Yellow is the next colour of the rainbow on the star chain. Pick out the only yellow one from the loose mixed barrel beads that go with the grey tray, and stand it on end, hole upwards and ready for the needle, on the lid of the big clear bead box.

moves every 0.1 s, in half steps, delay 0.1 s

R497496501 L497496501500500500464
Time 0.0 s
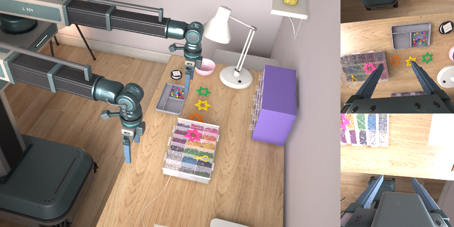C545 R480729434500600500475500403080e455666442 L530729523499600500526500597080e506666530

R495496502 L490496502501504503500
R489496504 L479496503502512505500
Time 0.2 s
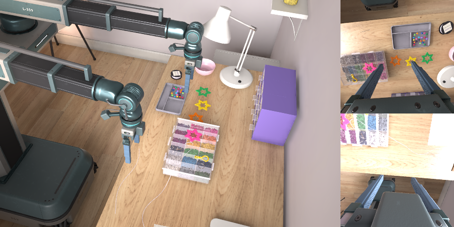C545 R479729434500600500475500403080e455666442 L530729523499600501527500596080e506666530

R479496508 L463496505503522508500
R469496510 L447494511505532513500
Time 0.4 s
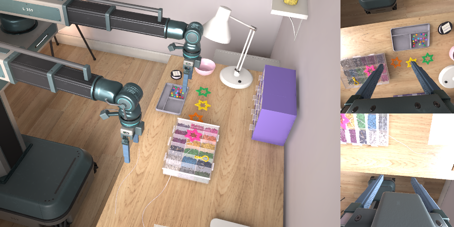C545 R478729434500600500475500403080e453666442 L526729523496600502534500594070e505666530

R460496515 L434492520508544517500
R452496518 L424490531511554520500
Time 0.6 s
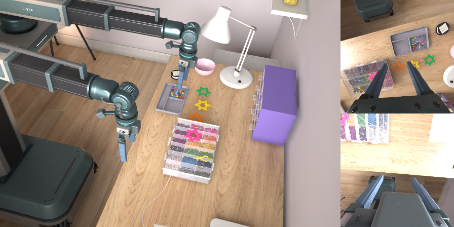C545 R474729436500600500475500403080e450666444 L520728525491599505547500588044e501666529

R445496519 L423486544516560523500
R442496522 L426482556520564523500
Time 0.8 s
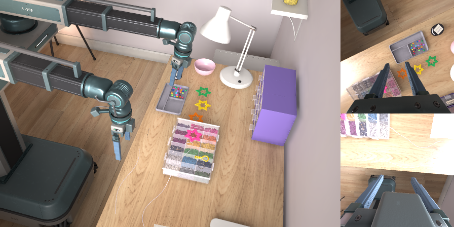C545 R468729438500600500475500403080e444666446 L512727529485598513565500576044e497666529

R440496521 L438480564524568520500
R439496523 L451476568526570516500
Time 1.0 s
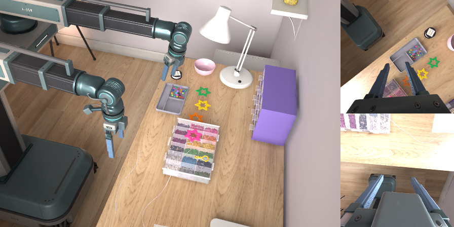C545 R462729440500600500475500403080e438666448 L505726536483595525581500558044e492666528

R440496521 L469472567526570514500
R439496523 L486468569530568511500
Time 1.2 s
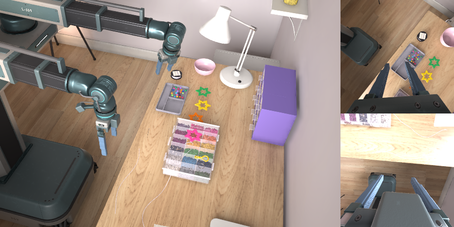C545 R456729442500600500475500403080e432666450 L502723543486591538593500536044e487666528

R440498521 L504466563530568507500
R439496523 L517462554531570503500
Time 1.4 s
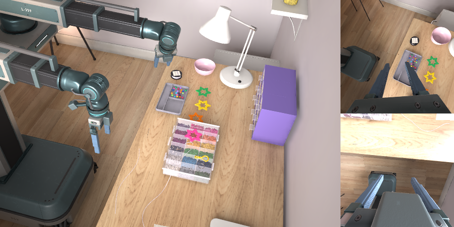C545 R450729444500600500475500403080e426666452 L502720550494586550599500512044e482666527

R440498521 L532458541531570499500
R439498523 L544456529531570494500
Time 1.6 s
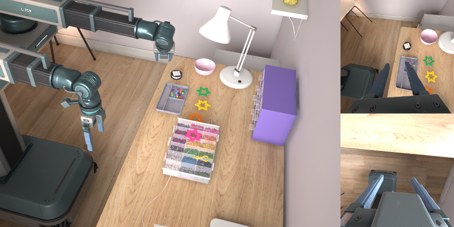C545 R444729447500600500475500403080e420666455 L505716554508580559599500487044e477666527

R440498521 L552454515528566491500
R443498520 L554454498527564488500
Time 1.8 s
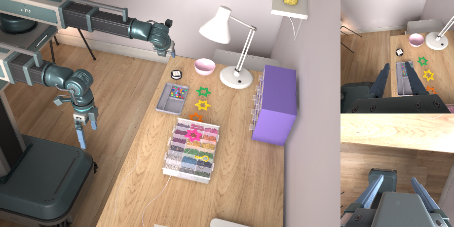C545 R438729449500600500475500403080e413666457 L511712556525574563593500464044e472666526

R450498517 L551458486523556488500
R458498514 L542464480518548489500
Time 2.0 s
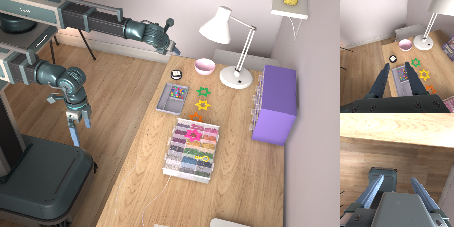C545 R432729451500600500475500403080e408666459 L516708555541567562583501445044e468666526

R468498512 L533470480511536490500
R476498509 L522476481509526491500
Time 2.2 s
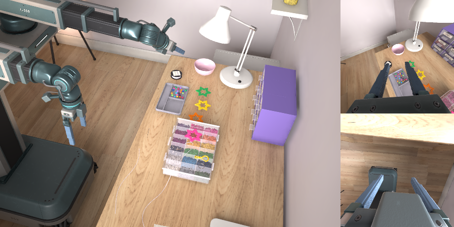C545 R429729452500600500475500403080e405666460 L520705553551563559575501434044e465666526

R487498505 L512484488505516494500
hold
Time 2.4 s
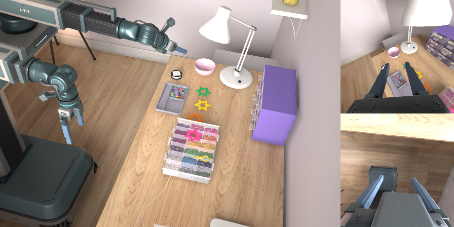C545 R427729452500600500475500403080e403666460 L522704551557560557570501429044e463666526

R497498501 L500496500
hold
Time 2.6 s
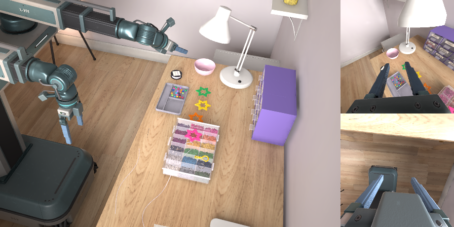C545 R427729452500600500475500403080e403666460 L522703551557560556570500429044e463666526

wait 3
L495496502
hold
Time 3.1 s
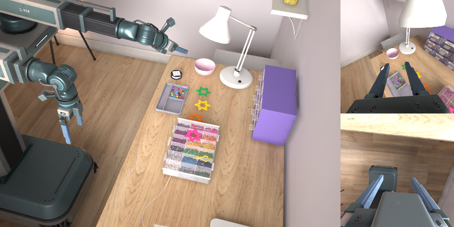C545 R427729452500600500475500403080e403666460 L522703551557560556570500429044e463666526

hold
hold
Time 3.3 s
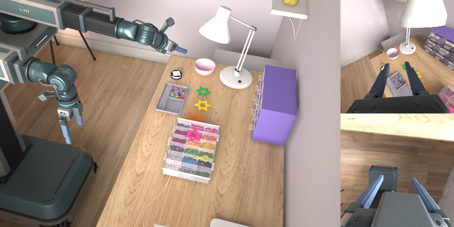C545 R427729452500600500475500403080e403666460 L522703551557560556570500429044e463666526

hold
R497504501 L497504501
R497514501e500516500 L497512501e500516500
R499524502e500526500 L497524501e500526500
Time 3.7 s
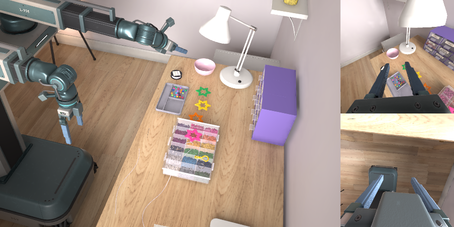C545 R427730452500600500475500403080e403667461 L522705551557560556570500429044e463667526

R500534500e500536500 L500534500e500536500
R498544499e500542500 L500544500e502542501
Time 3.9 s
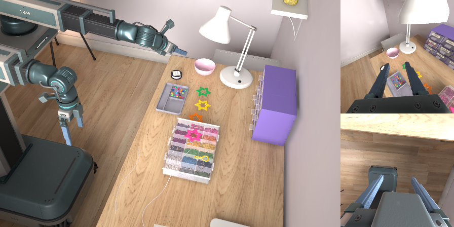C545 R427732452500600500475500403080e403671461 L522707551557560556570500429044e463671526

R497552501e498546499 L497552501e504546502
R497558501e500546500 L497556501e503546503
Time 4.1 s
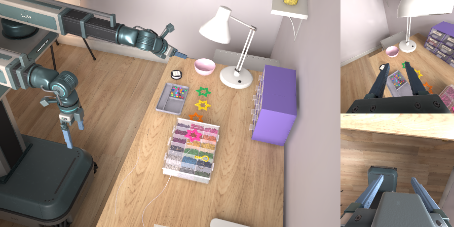C545 R427739452500600500475500403080e403676460 L522714551557560556570500429044e463676526

R499556502e500546500 L497554501e503546503
R500558500e500546500 L497552501e502546501
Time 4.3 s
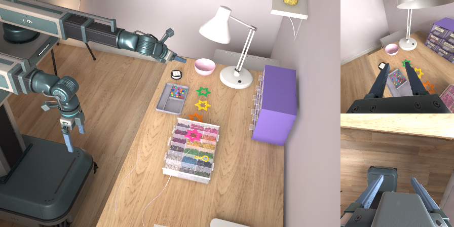C545 R427742452500600500475500403080e403681460 L522718551556561556570500429044e463681526

R497558501e500546500 L497550501e500546500
R497556501e498546499 L500548500e500546500
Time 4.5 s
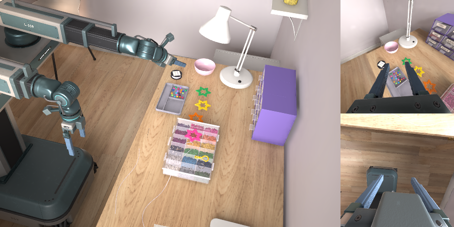C545 R427749452500600500475500403080e403686460 L522724551556561555570500429044e463686526

R497556501e500546500 L500548500e500546500
R500556500e500546500 L497548501e500546500
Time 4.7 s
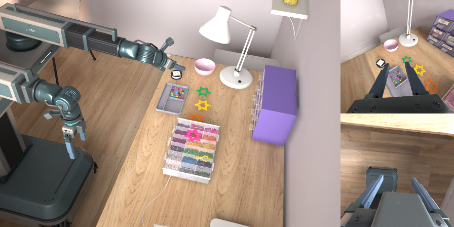C545 R427752452500600500475500403080e403691461 L522728551556561556570500429044e464691526

R498558499e500546500 L497550501e499546502
R497558501e500546500 L497550501e500546500
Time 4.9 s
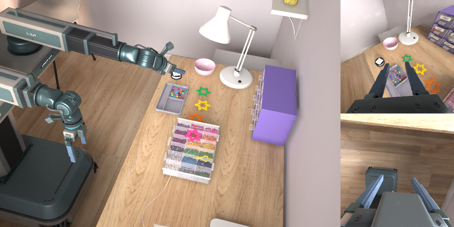C545 R427759452500600500475500403080e403696460 L522734551556561556570500429044e463696526

R497556501e500546500 L498548499e500546500
R499558502e500546500 L497550501e500546500
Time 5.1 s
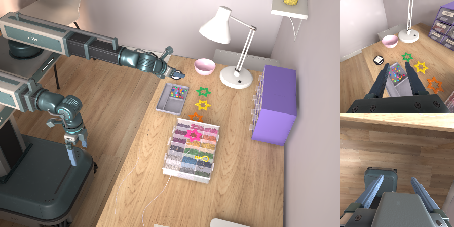C545 R427762452500600500475500403080e403701461 L522738551556561556570500429044e463701526

R500556500e500546500 L497548501e500546500
R500556500e500546500 L499548502e500546500
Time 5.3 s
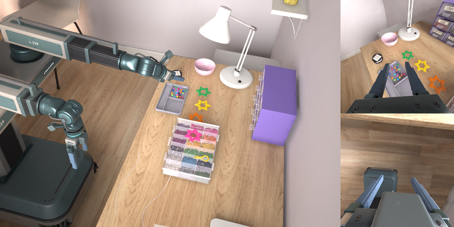C545 R427767452500600500475500403080e403706460 L522743551556561556570500429044e463706526

R497556501e500546500 L500548500e500546500
R497558501e500546500 L500550500e502546501
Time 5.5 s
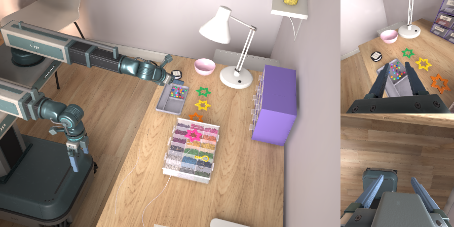C545 R427774452500600500475500403080e403711460 L522749551556561556570500429044e463711526

R497556501e500546500 L497548501e500546500
R500552500e500546500 L497544501e498546499
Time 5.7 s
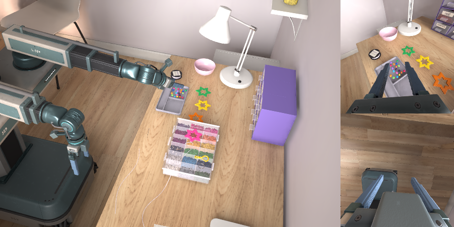C545 R427777452500600500475500403080e403716461 L522753551556561556570500429044e463716526

R500546500e500546500 L498538499e497546497
R500534500e500536500 L498528499e497536497
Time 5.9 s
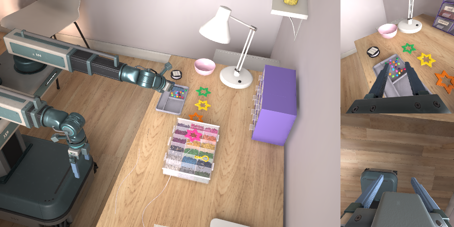C545 R427782452500600500475500403080e403721460 L522758551557560556570500429044e463721526

R497518501e500520500 L497514501e498520499
R497502501
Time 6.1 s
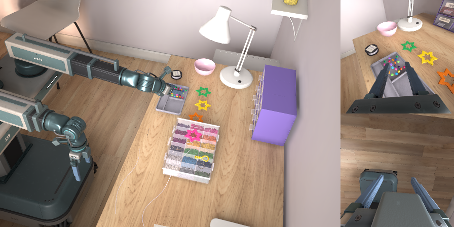C545 R427786452500600500475500403080e403723460 L522761551557560556570500429044e463723526

hold
L500496500
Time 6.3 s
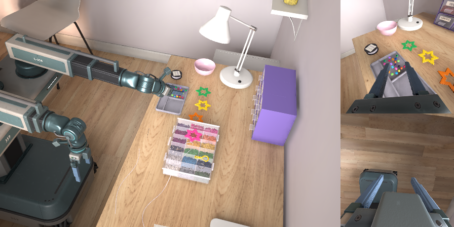C545 R427786452500600500475500403080e403723461 L522761551557560556570500429044e463723526

hold
hold
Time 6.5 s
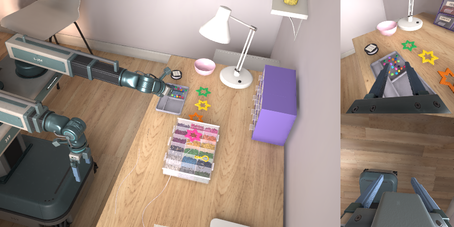C545 R427786452500600500475500403080e403723460 L522761551557560556570500429044e463723526

L499500502499498502467
L499502502
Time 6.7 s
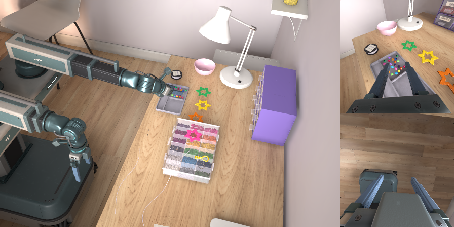C545 R427786452500600500475500403080e403723460 L522761551557560557570500429044e463723526

L502504501497498503500
L502508501494496504500
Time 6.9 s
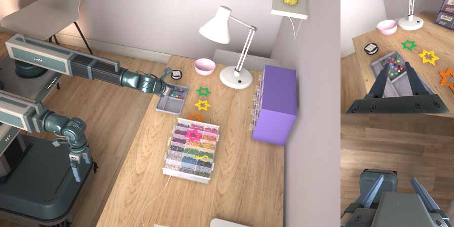C545 R427786452500600500475500403080e403723460 L522762551556561556571501429037e464723526

L502510501493496506500
L502510501493496506500
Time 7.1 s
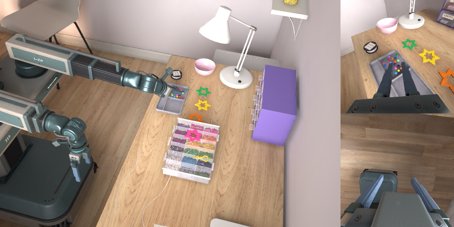C545 R427786452500600500475500403080e403723460 L523763551553564556572500431011e466723526

L500510500493496506500
L500508500496496505500
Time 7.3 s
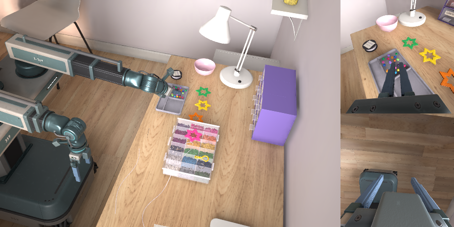C545 R427786452500600500475500403080e403723460 L523764551552565555573500432011e467723526

L500506500496498505500
L500504500497500503500
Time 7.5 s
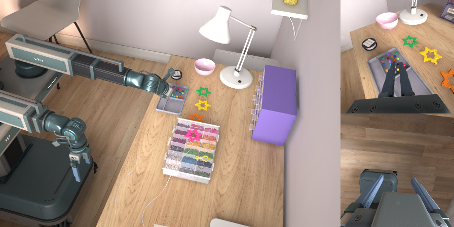C545 R427786452500600500475500403080e403723460 L523765551550567555574500432011e468723526

L499506502497500503500
L499508502496500505500
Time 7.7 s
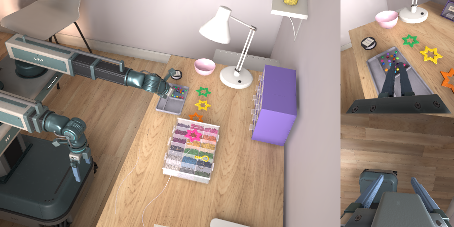C545 R427786452500600500475500403080e403723460 L523766551549568554574500432011e469723527

L499508502496500505500
L499504502497500503500
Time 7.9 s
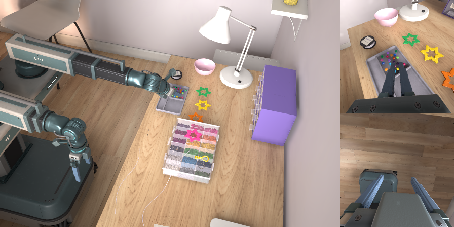C545 R427786452500600500475500403080e403723460 L523767551548570553574501432011e470723527

L498502499497500501500
hold
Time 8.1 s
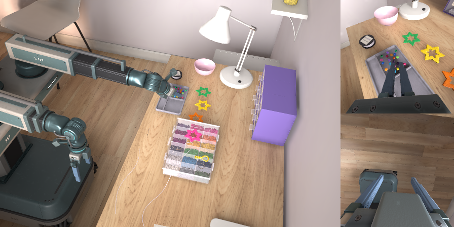C545 R427786452500600500475500403080e403723460 L523768551548571552574500432011e470723528

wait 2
L499496502500500500496
hold
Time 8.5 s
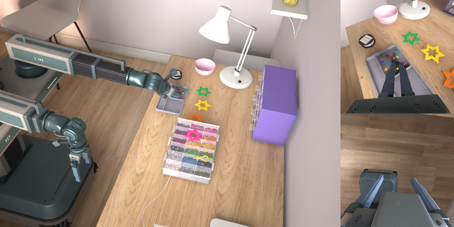C545 R427786452500600500475500403080e403723460 L523768551548571552574500432011e470723528

hold
hold
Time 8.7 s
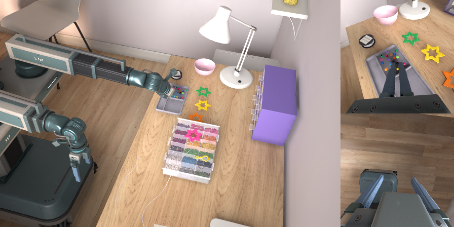C545 R427786452500600500475500403080e403723460 L523768551548571552574500432006e470723528

L498498499500500500497
hold
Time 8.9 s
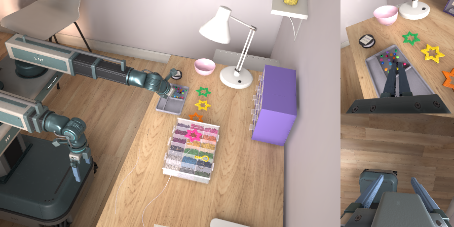C545 R427786452500600500475500403080e403723460 L523768551547571552574500432005e470723528

hold
R500492500 L498492499500500500508
R500480500e500482500 L497480501e497482501
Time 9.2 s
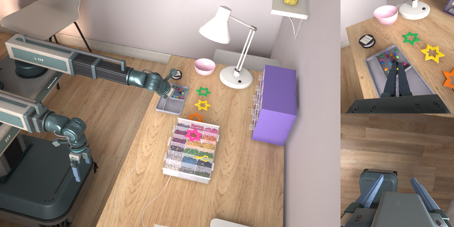C545 R427786452500600500475500403080e403723460 L523768551547571552574501432005e470723528

R497462501e500466500 L497462501e497466501
R497448501e497456501 L499448502e497456501
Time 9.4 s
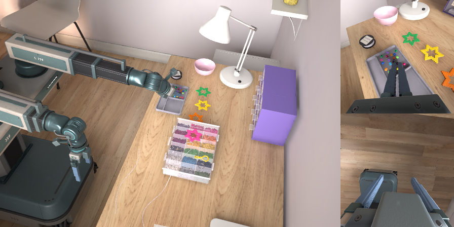C545 R427784452500600500475500403080e403720460 L523766551547571552574501432005e470720528

R497442501e500452500 L500440500e496452498
R500442500e500454500 L498442499e496454498
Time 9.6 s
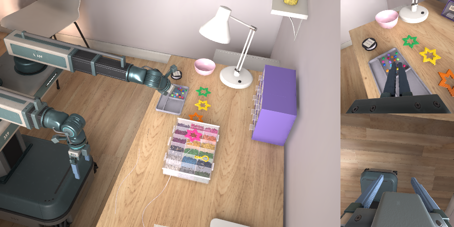C545 R427779452500600500475500403080e403715460 L523760551548571552574501432006e470715527

R499448502e500454500 L497450501e497454501
R497462501e500464500 L497466501497500501500e500464504
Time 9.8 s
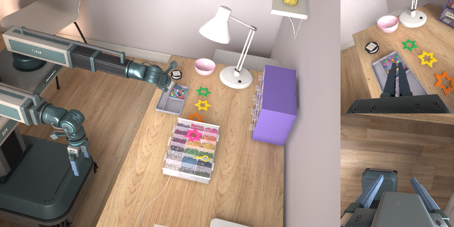C545 R427774452500600500475500403080e403709460 L523755551548570553574501432006e470709527

R497482501
hold
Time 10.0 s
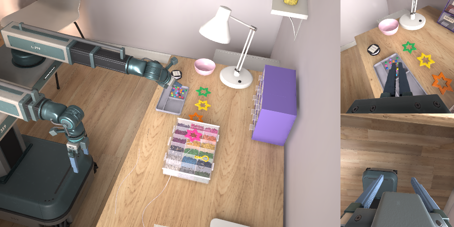C545 R427770452500600500475500403080e403707461 L523752551547571552574500432006e470707528

hold
hold
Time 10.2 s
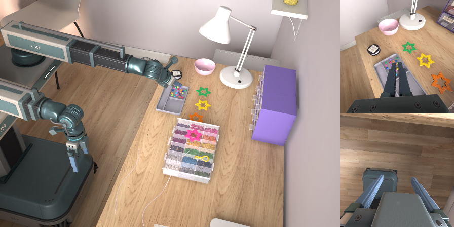C545 R427770452500600500475500403080e403708461 L523752551547571552574500432006e470708528

L497500497497490501500
L496506489494478504500
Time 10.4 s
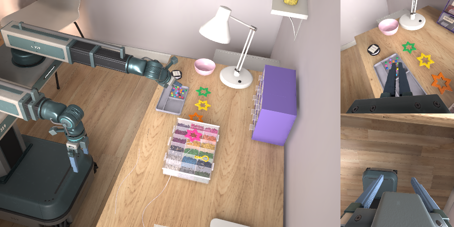C545 R427770452500600500475500403080e403708461 L523752551547571552574500433006e471708527

L491516476490462507500
L487524466484450510500
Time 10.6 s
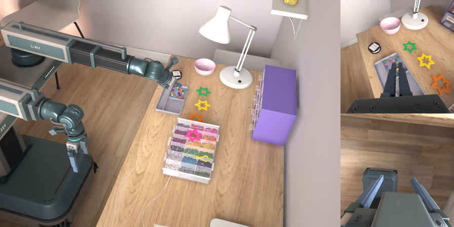C545 R427770452500600500475500403080e403708461 L523754549541573555580500440006e475708524

L484530458479444512500
L483534455473444510500
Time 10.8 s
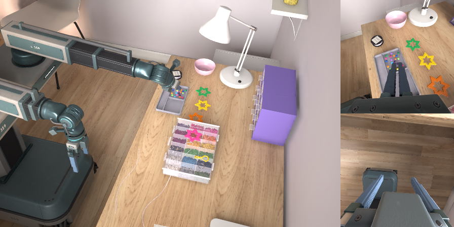C545 R427770452500600500475500403080e403708461 L521757544524579556592500462006e483708519

L483536459468444507500
L485536469464446506500
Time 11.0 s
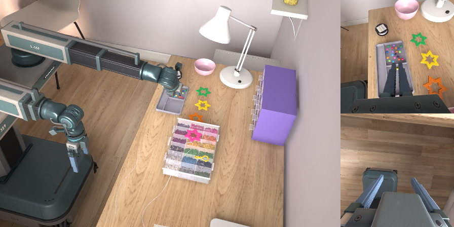C545 R427770452500600500475500403080e403708461 L519761540511585551598499481006e489708518

L492530483467456505500
L495522496472468503500
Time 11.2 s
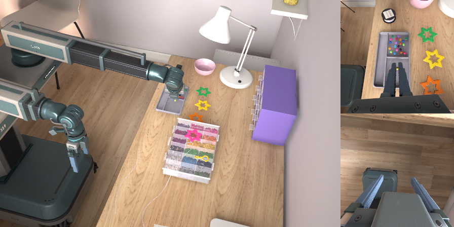C545 R427770452500600500475500403080e403708461 L519764538503590543600499495006e494708521

L497516501476484500500
L499514502477494498500
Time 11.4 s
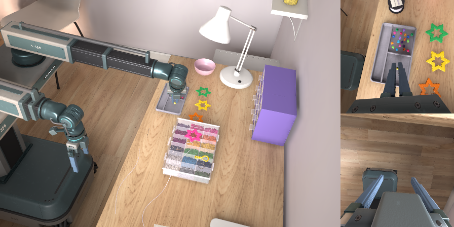C545 R427770452500600500475500403080e403708461 L518767538498594535600500505006e496708525

L497512501477500498500
L499508502479500497500
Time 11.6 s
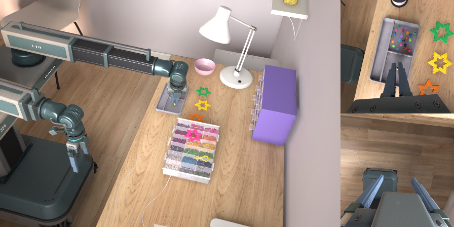C545 R427770452500600500475500403080e403708461 L518768538498596527600500506006e495708530

L497504501487502499500
hold
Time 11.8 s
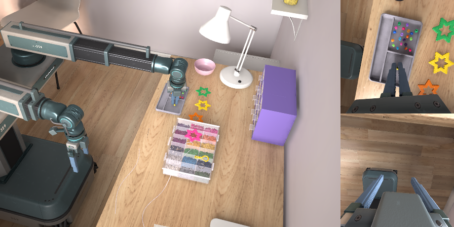C545 R427770452500600500475500403080e403708461 L518769538499598520600500505006e495708533

L500498500498500499500
hold
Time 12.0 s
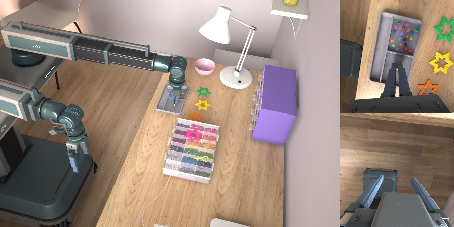C545 R427770452500600500475500403080e403708461 L518769538499598519600500505006e495708533

hold
L500498500502500501512
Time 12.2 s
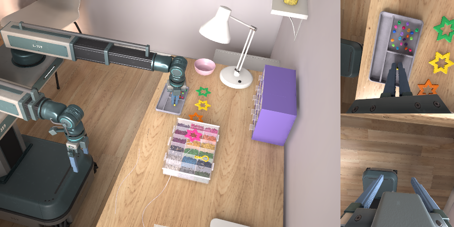C545 R427770452500600500475500403080e403708461 L518769538499598519600500505006e495708533

hold
hold
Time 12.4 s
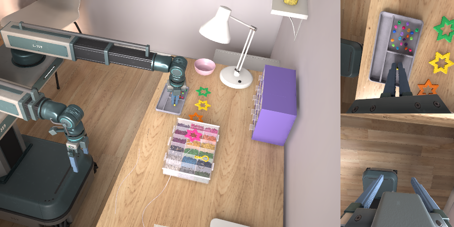C545 R427770452500600500475500403080e403708461 L518769538499598519600500506006e495708533

hold
hold
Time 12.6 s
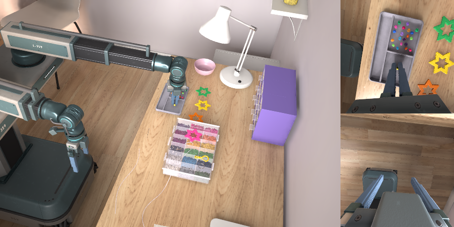C545 R427770452500600500475500403080e403708461 L518769538499598519600500506018e495708533

hold
hold
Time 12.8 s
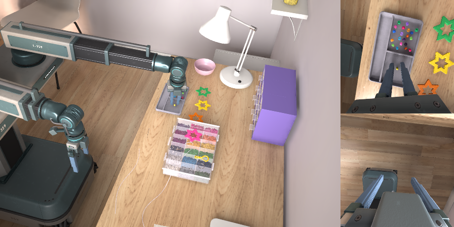C545 R427770452500600500475500403080e403708461 L518769538499598519600500505018e495708533

hold
L498498499498518499500
L500498500496538500500
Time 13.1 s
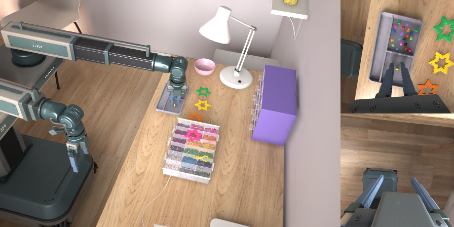C545 R427770452500600500475500403080e403708461 L518769537500598519600500501018e494708533

L503500499493560501500
L505500498491576500500
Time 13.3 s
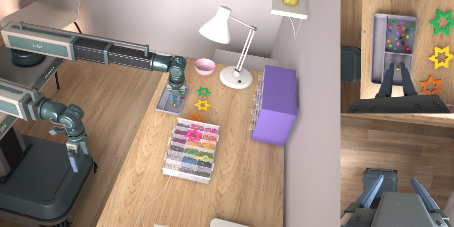C545 R427770452500600500475500403080e403708461 L519770537503599516598501481018e493708534

L503500497490586502500
L503500497491588505500
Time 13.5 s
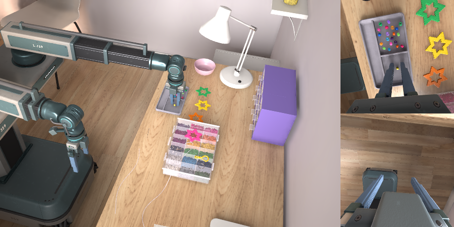C545 R427770452500600500475500403080e403708461 L519770537506599511588500452018e491708537

L504500495492588507500
L502500495492588507500
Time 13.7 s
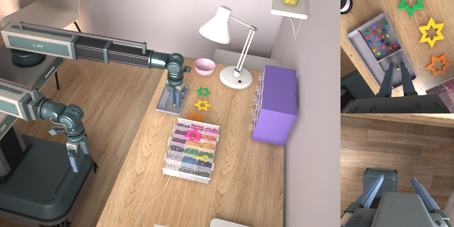C545 R427770452500600500475500403080e403708461 L520770536506600505563501422018e492708539

L500498496494588508500
L498498495496584509500
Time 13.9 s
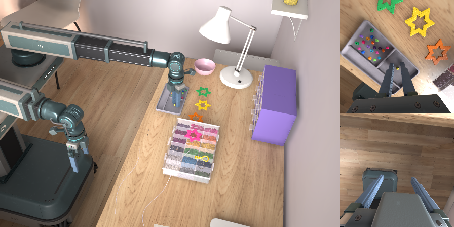C545 R427770452500600500475500403080e403708461 L520770536504600502543500410018e493708541

L497498497497570507500
L499498497498552504500
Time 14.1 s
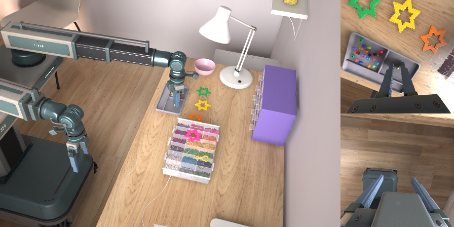C545 R427770452500600500475500403080e403708461 L520770535501600500513500401018e495708541

L498496499499528502500
hold
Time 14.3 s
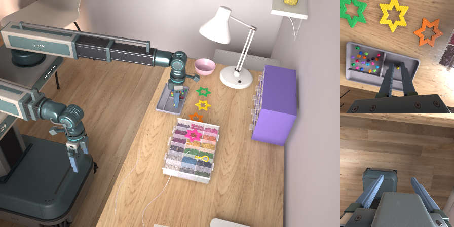C545 R427770452500600500475500403080e403708461 L520770535501600500506500400018e495708541

hold
L497496501500500500490
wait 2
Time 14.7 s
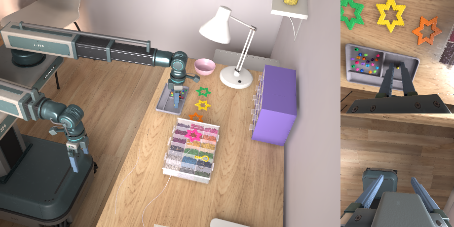C545 R427770452500600500475500403080e403708461 L520770535500600500505500400018e495708541

hold
hold
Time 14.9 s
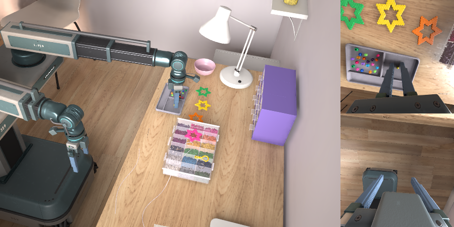C545 R427770452500600500475500403080e403708461 L520770535500600500505500400008e495708541

hold
hold
L500496500500500500497
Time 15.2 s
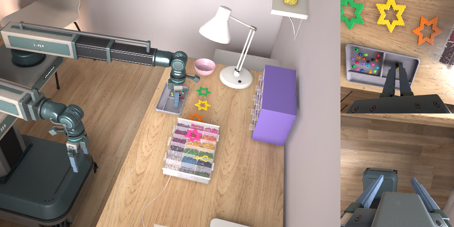C545 R427770452500600500475500403080e403708461 L520770535500600500505500400008e495708541

L500496500500500500507
hold
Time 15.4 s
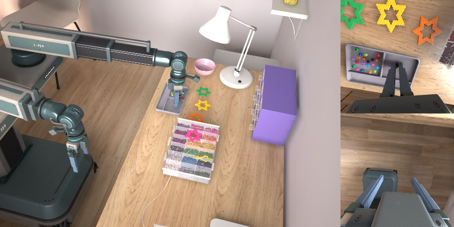C545 R427770452500600500475500403080e403708461 L520770535500600500505500400008e495708541

hold
hold
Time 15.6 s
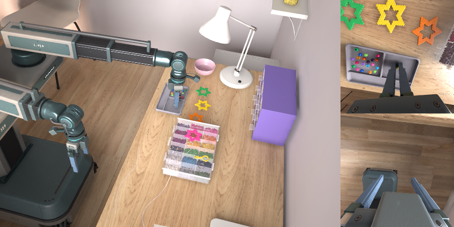C545 R427770452500600500475500403080e403708461 L520770535500600500505500400008e495708541

hold
hold
L497496501501500494500
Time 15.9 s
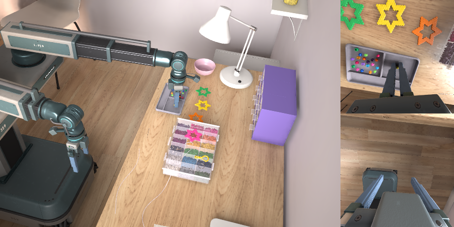C545 R427770452500600500475500403080e403708461 L520770535500600500505500400008e495708541

L497496501502500486500
L497494501502500477500
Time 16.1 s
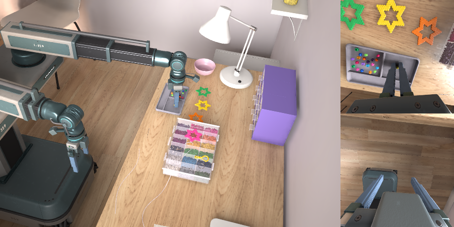C545 R427770452500600500475500403080e403708461 L520770535507600501505500400008e492708541

L500488500502500468500
L501480498502500457500
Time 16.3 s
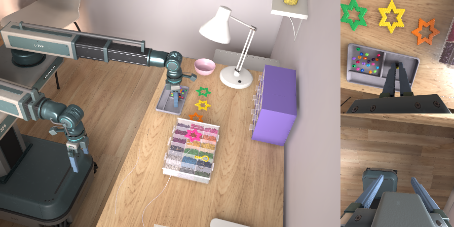C545 R427770452500600500475500403080e403708461 L520770535515599501505500400008e486708541

L500468496503502451500
L502456481503502446500
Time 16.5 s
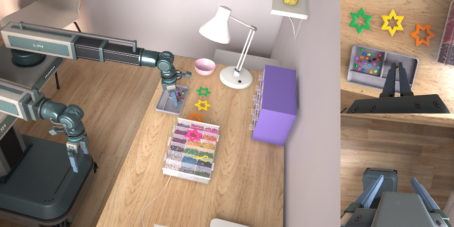C545 R427770452500600500475500403080e403708461 L520767535532595502505500400008e476708540

L507442466502502444500
L512432446502502442500
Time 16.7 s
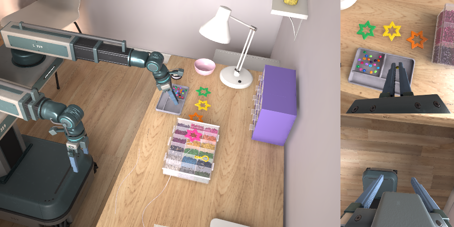C545 R427770452500600500475500403080e403708461 L521760530555584502504500400008e465708538

L513422433502502442500
L514412421502500442500
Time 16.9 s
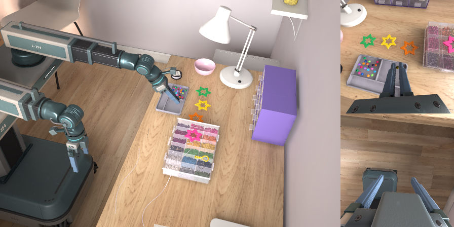C545 R427770452500600500475500403080e403708461 L523754525567574502503500400008e457708532

L516404413502502444500
L517396411502502444500
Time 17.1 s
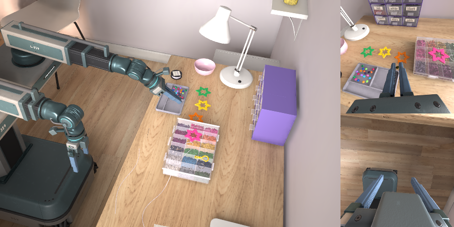C545 R427770452500600500475500403080e403708461 L524745516580559503503500400008e451708525

L517390415502502444500
L514384425502502444500
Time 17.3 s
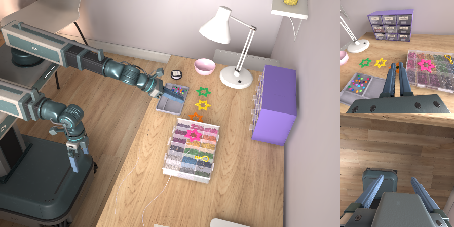C545 R427770452500600500475500403080e403708461 L526734507591542502502500400008e447708518

L513384438501502445500
L508400458501500454500
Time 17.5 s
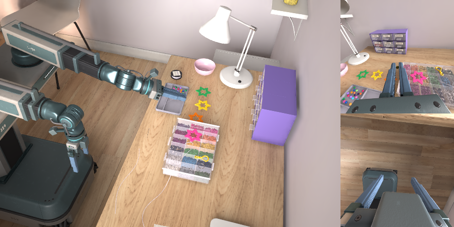C545 R427770452500600500475500403080e403708461 L527721498598520501501500400008e445708513

L505422476501500465500
L501444489500500476500
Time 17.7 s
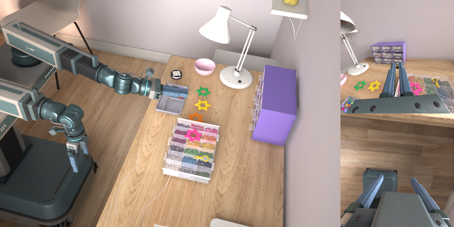C545 R427770452500600500475500403080e403708461 L528715496599512501501500400008e445708510

L499464497500500485500
L500480500
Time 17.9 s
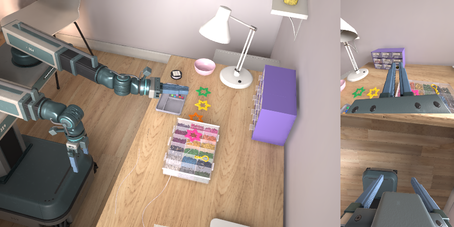C545 R427770452500600500475500403080e403708461 L528711496600506501501500400008e444708509

hold
hold
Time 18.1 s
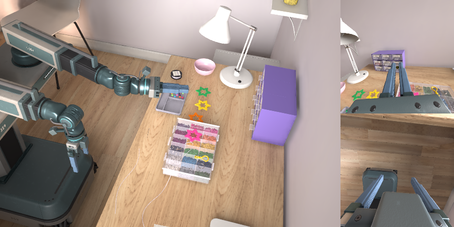C545 R427770452500600500475500403080e403708461 L528711496600504501501500400008e444708509

L498496504500500500500
hold
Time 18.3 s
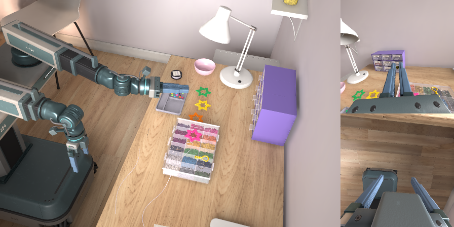C545 R427770452500600500475500403080e403708461 L528711496600504501501500400008e444708509

R500504500e500506500 L499502502e500506500
R500514500e500518500 L499514502e500518500
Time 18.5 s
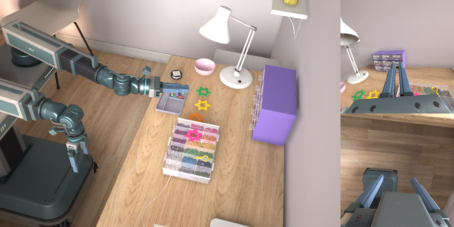C545 R427771452500600500475500403080e403708460 L528711496600504501501500400008e444708509

R497528501e500530500 L499528502e500530500
R497540501e497540501 L499538502e500540500
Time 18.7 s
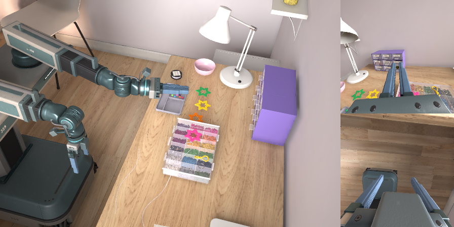C545 R427773452500600500475500403080e403711460 L528714496600504501501500400008e445711509

R499550502e500546500 L497548501e500546500
R500558500e500546500 L497556501e500546500
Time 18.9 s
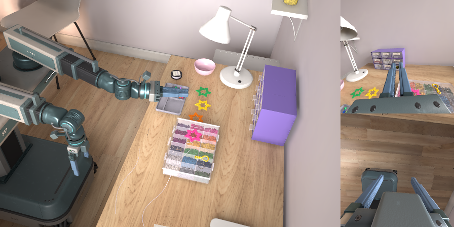C545 R427780452500600500475500403080e403716461 L528720496600505501501500400008e445716509

R499558502e500546500 L497554501e500546500
R497558501e500546500 L499552502e501546498
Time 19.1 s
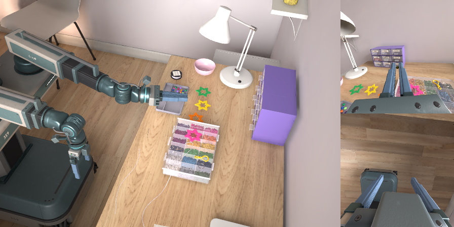C545 R427783452500600500475500403080e403721461 L528725496600506501501500400008e444721509

R497556501e500546500 L499548502e501546498
R498556499e500546500 L499546502e500546500
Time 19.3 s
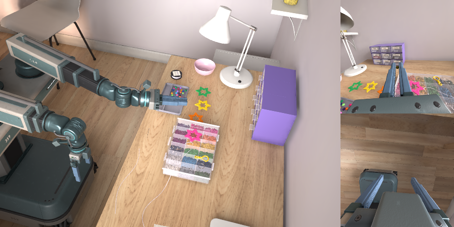C545 R427788452500600500475500403080e403726461 L528730496600506501501500400008e445726510

R500558500e500546500 L497548501e500546500
R500556500e500546500 L498548499e500546500
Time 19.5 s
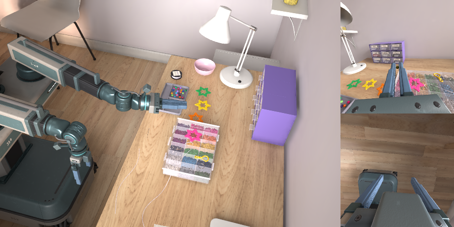C545 R427795452500600500475500403080e403731460 L528736496600506501501500400008e445731510

R499558502e500546500 L498548499e501546498
R499558502e500546500 L499548502e501546498
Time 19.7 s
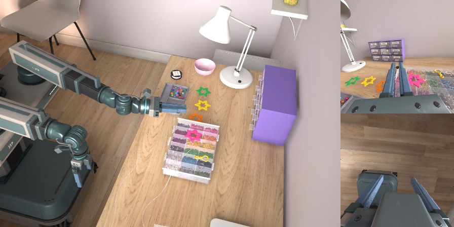C545 R427798452500600500475500403080e403736460 L528740496600506501501500400008e445736509

R499556502e500546500 L499548502e500546500
R498556499e500546500 L499546502e500546500
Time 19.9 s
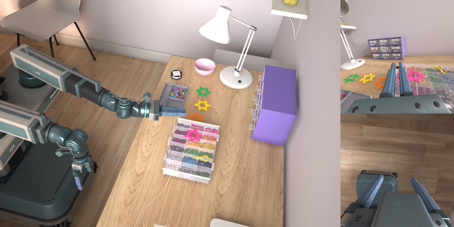C545 R427803452500600500475501403080e403741461 L528745496600506501501500400008e445741509

R498556499e500546500 L497546501e500546500
R500554500e500546500 L497544501e500546500
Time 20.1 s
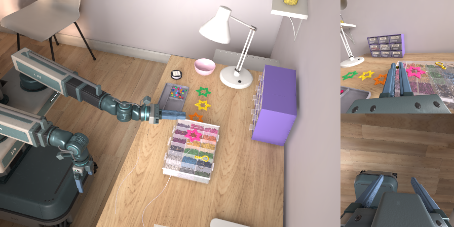C545 R427808452500600500475500403080e403746460 L528750496600506501501500400008e445746510

R499546502e500546500 L498538499e500546500
R499534502e499536502 L500526500e501536498
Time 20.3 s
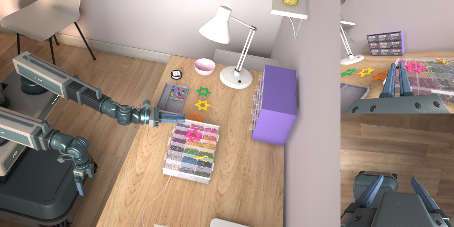C545 R427813452500600500475500403080e403751460 L528754496600505501501500400008e444751509

R497516501e500518500 L499512502e500518500
hold
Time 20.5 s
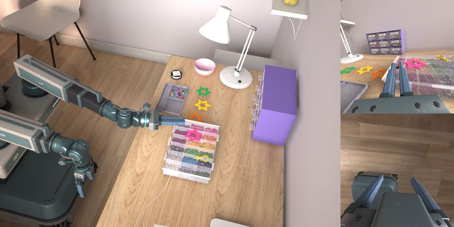C545 R427816452500600500475500403080e403753461 L528756496600504501501500400008e445753509

L497496501
hold
hold
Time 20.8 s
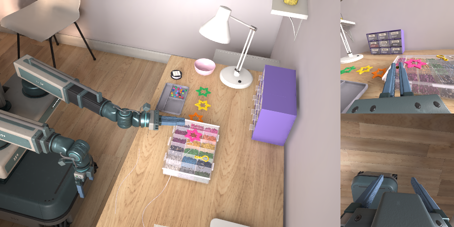C545 R427816452500600500475500403080e403753461 L528756496600504501501500400008e444753509

R500498500 L499498502
L499504502499500502500
L501508503499500506500
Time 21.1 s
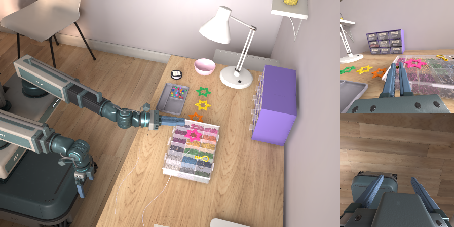C545 R427816452500600500475500403080e403753460 L528756496600505501501500400008e445753510

L501510503499500506500
L499508502
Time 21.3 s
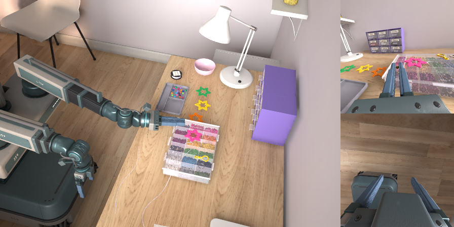C545 R427816452500600500475500403080e403753460 L528758496600507501501500400008e445753510

L497504501498500504500
hold
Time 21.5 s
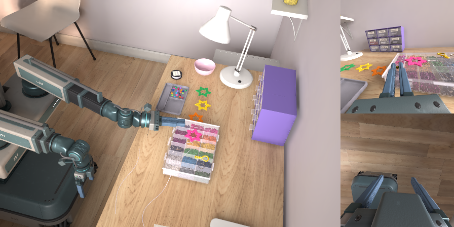C545 R427816452500600500475500403080e403753460 L528758496600508501501500400008e445753510

hold
L500500500502500501516
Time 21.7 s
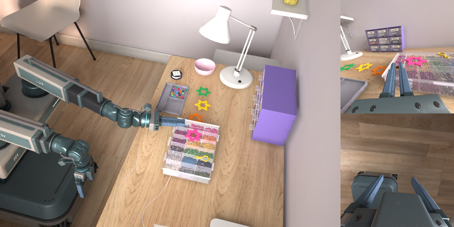C545 R427816452500600500475500403080e403753460 L528758496600508501501500400008e445753510

hold
hold
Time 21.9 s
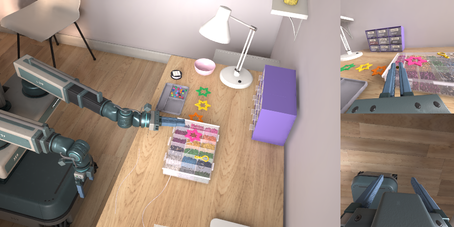C545 R427816452500600500475500403080e403753460 L528758496600508501501501400008e445753510

hold
hold
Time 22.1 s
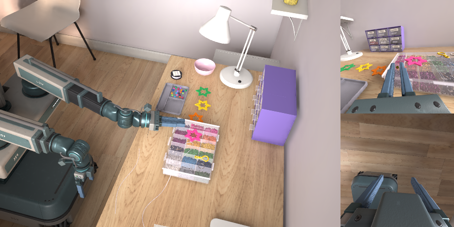C545 R427816452500600500475500403080e403753460 L528758496600508501501501400024e445753510

L497500501
hold
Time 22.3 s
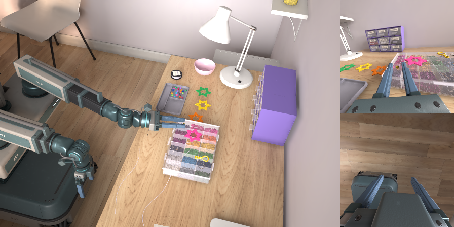C545 R427816452500600500475500403080e403753460 L528758496600508501501501400024e445753510

hold
hold
L497492501499500497500
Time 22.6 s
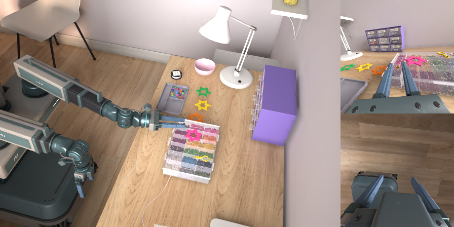C545 R427816452500600500475500403080e403753460 L528758496600508501501501400024e445753510

L491482500497500492500
L470468499500500487500
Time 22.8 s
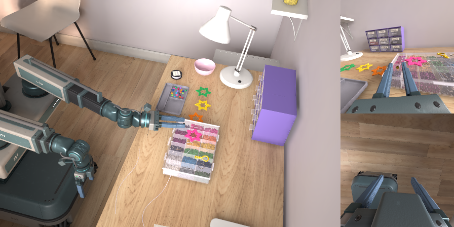C545 R427816452500600500475500403080e403753460 L527757496600506501501500400024e444753510

L443458500499500482500
L419450500501500478500
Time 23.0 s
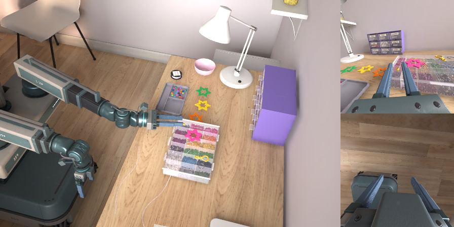C545 R427816452500600500475500403080e403753460 L522753496600500501501500400024e439753510

L406450499501500478500
L412458500499498482500
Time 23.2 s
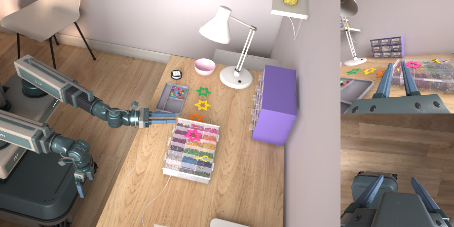C545 R427816452500600500475500403080e403753460 L510747496600491501501500400024e430753511

L428470500500500487500
L459484499
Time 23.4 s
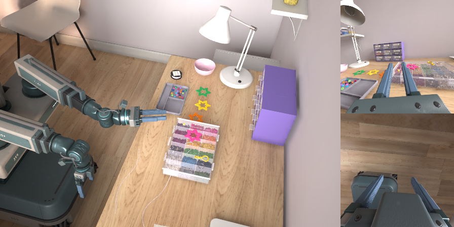C545 R427816452500600500475500403080e403753460 L503745496599487501501500400024e423753511

hold
L500496500
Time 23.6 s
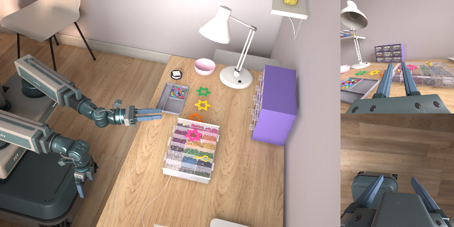C545 R427816452500600500475500403080e403753460 L503745496599487501501500400024e422753512

hold
hold
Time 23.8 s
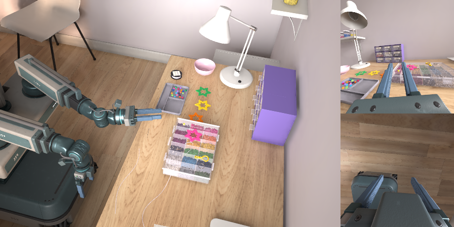C545 R427816452500600500475500403080e403753460 L503745496599487501501500400024e422753512

hold
hold
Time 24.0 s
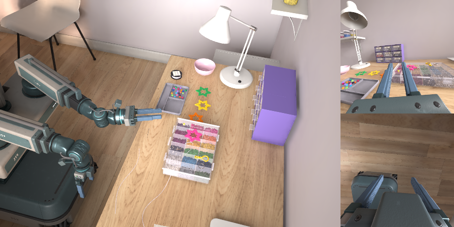C545 R427816452500600500475500403080e403753460 L503745496599486501501500400024e422753512

hold
hold
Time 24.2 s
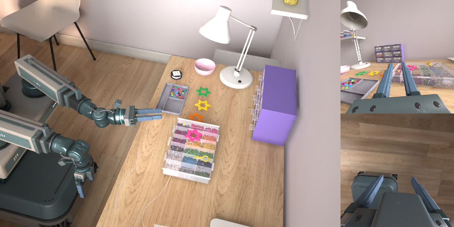C545 R427816452500600500475500403080e403753460 L503745496599487501501500400024e422753512

hold
hold
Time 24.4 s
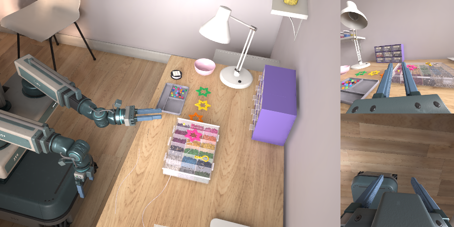C545 R427816452500600500475500403080e403753460 L503745496599487501501500400024e422753512

done
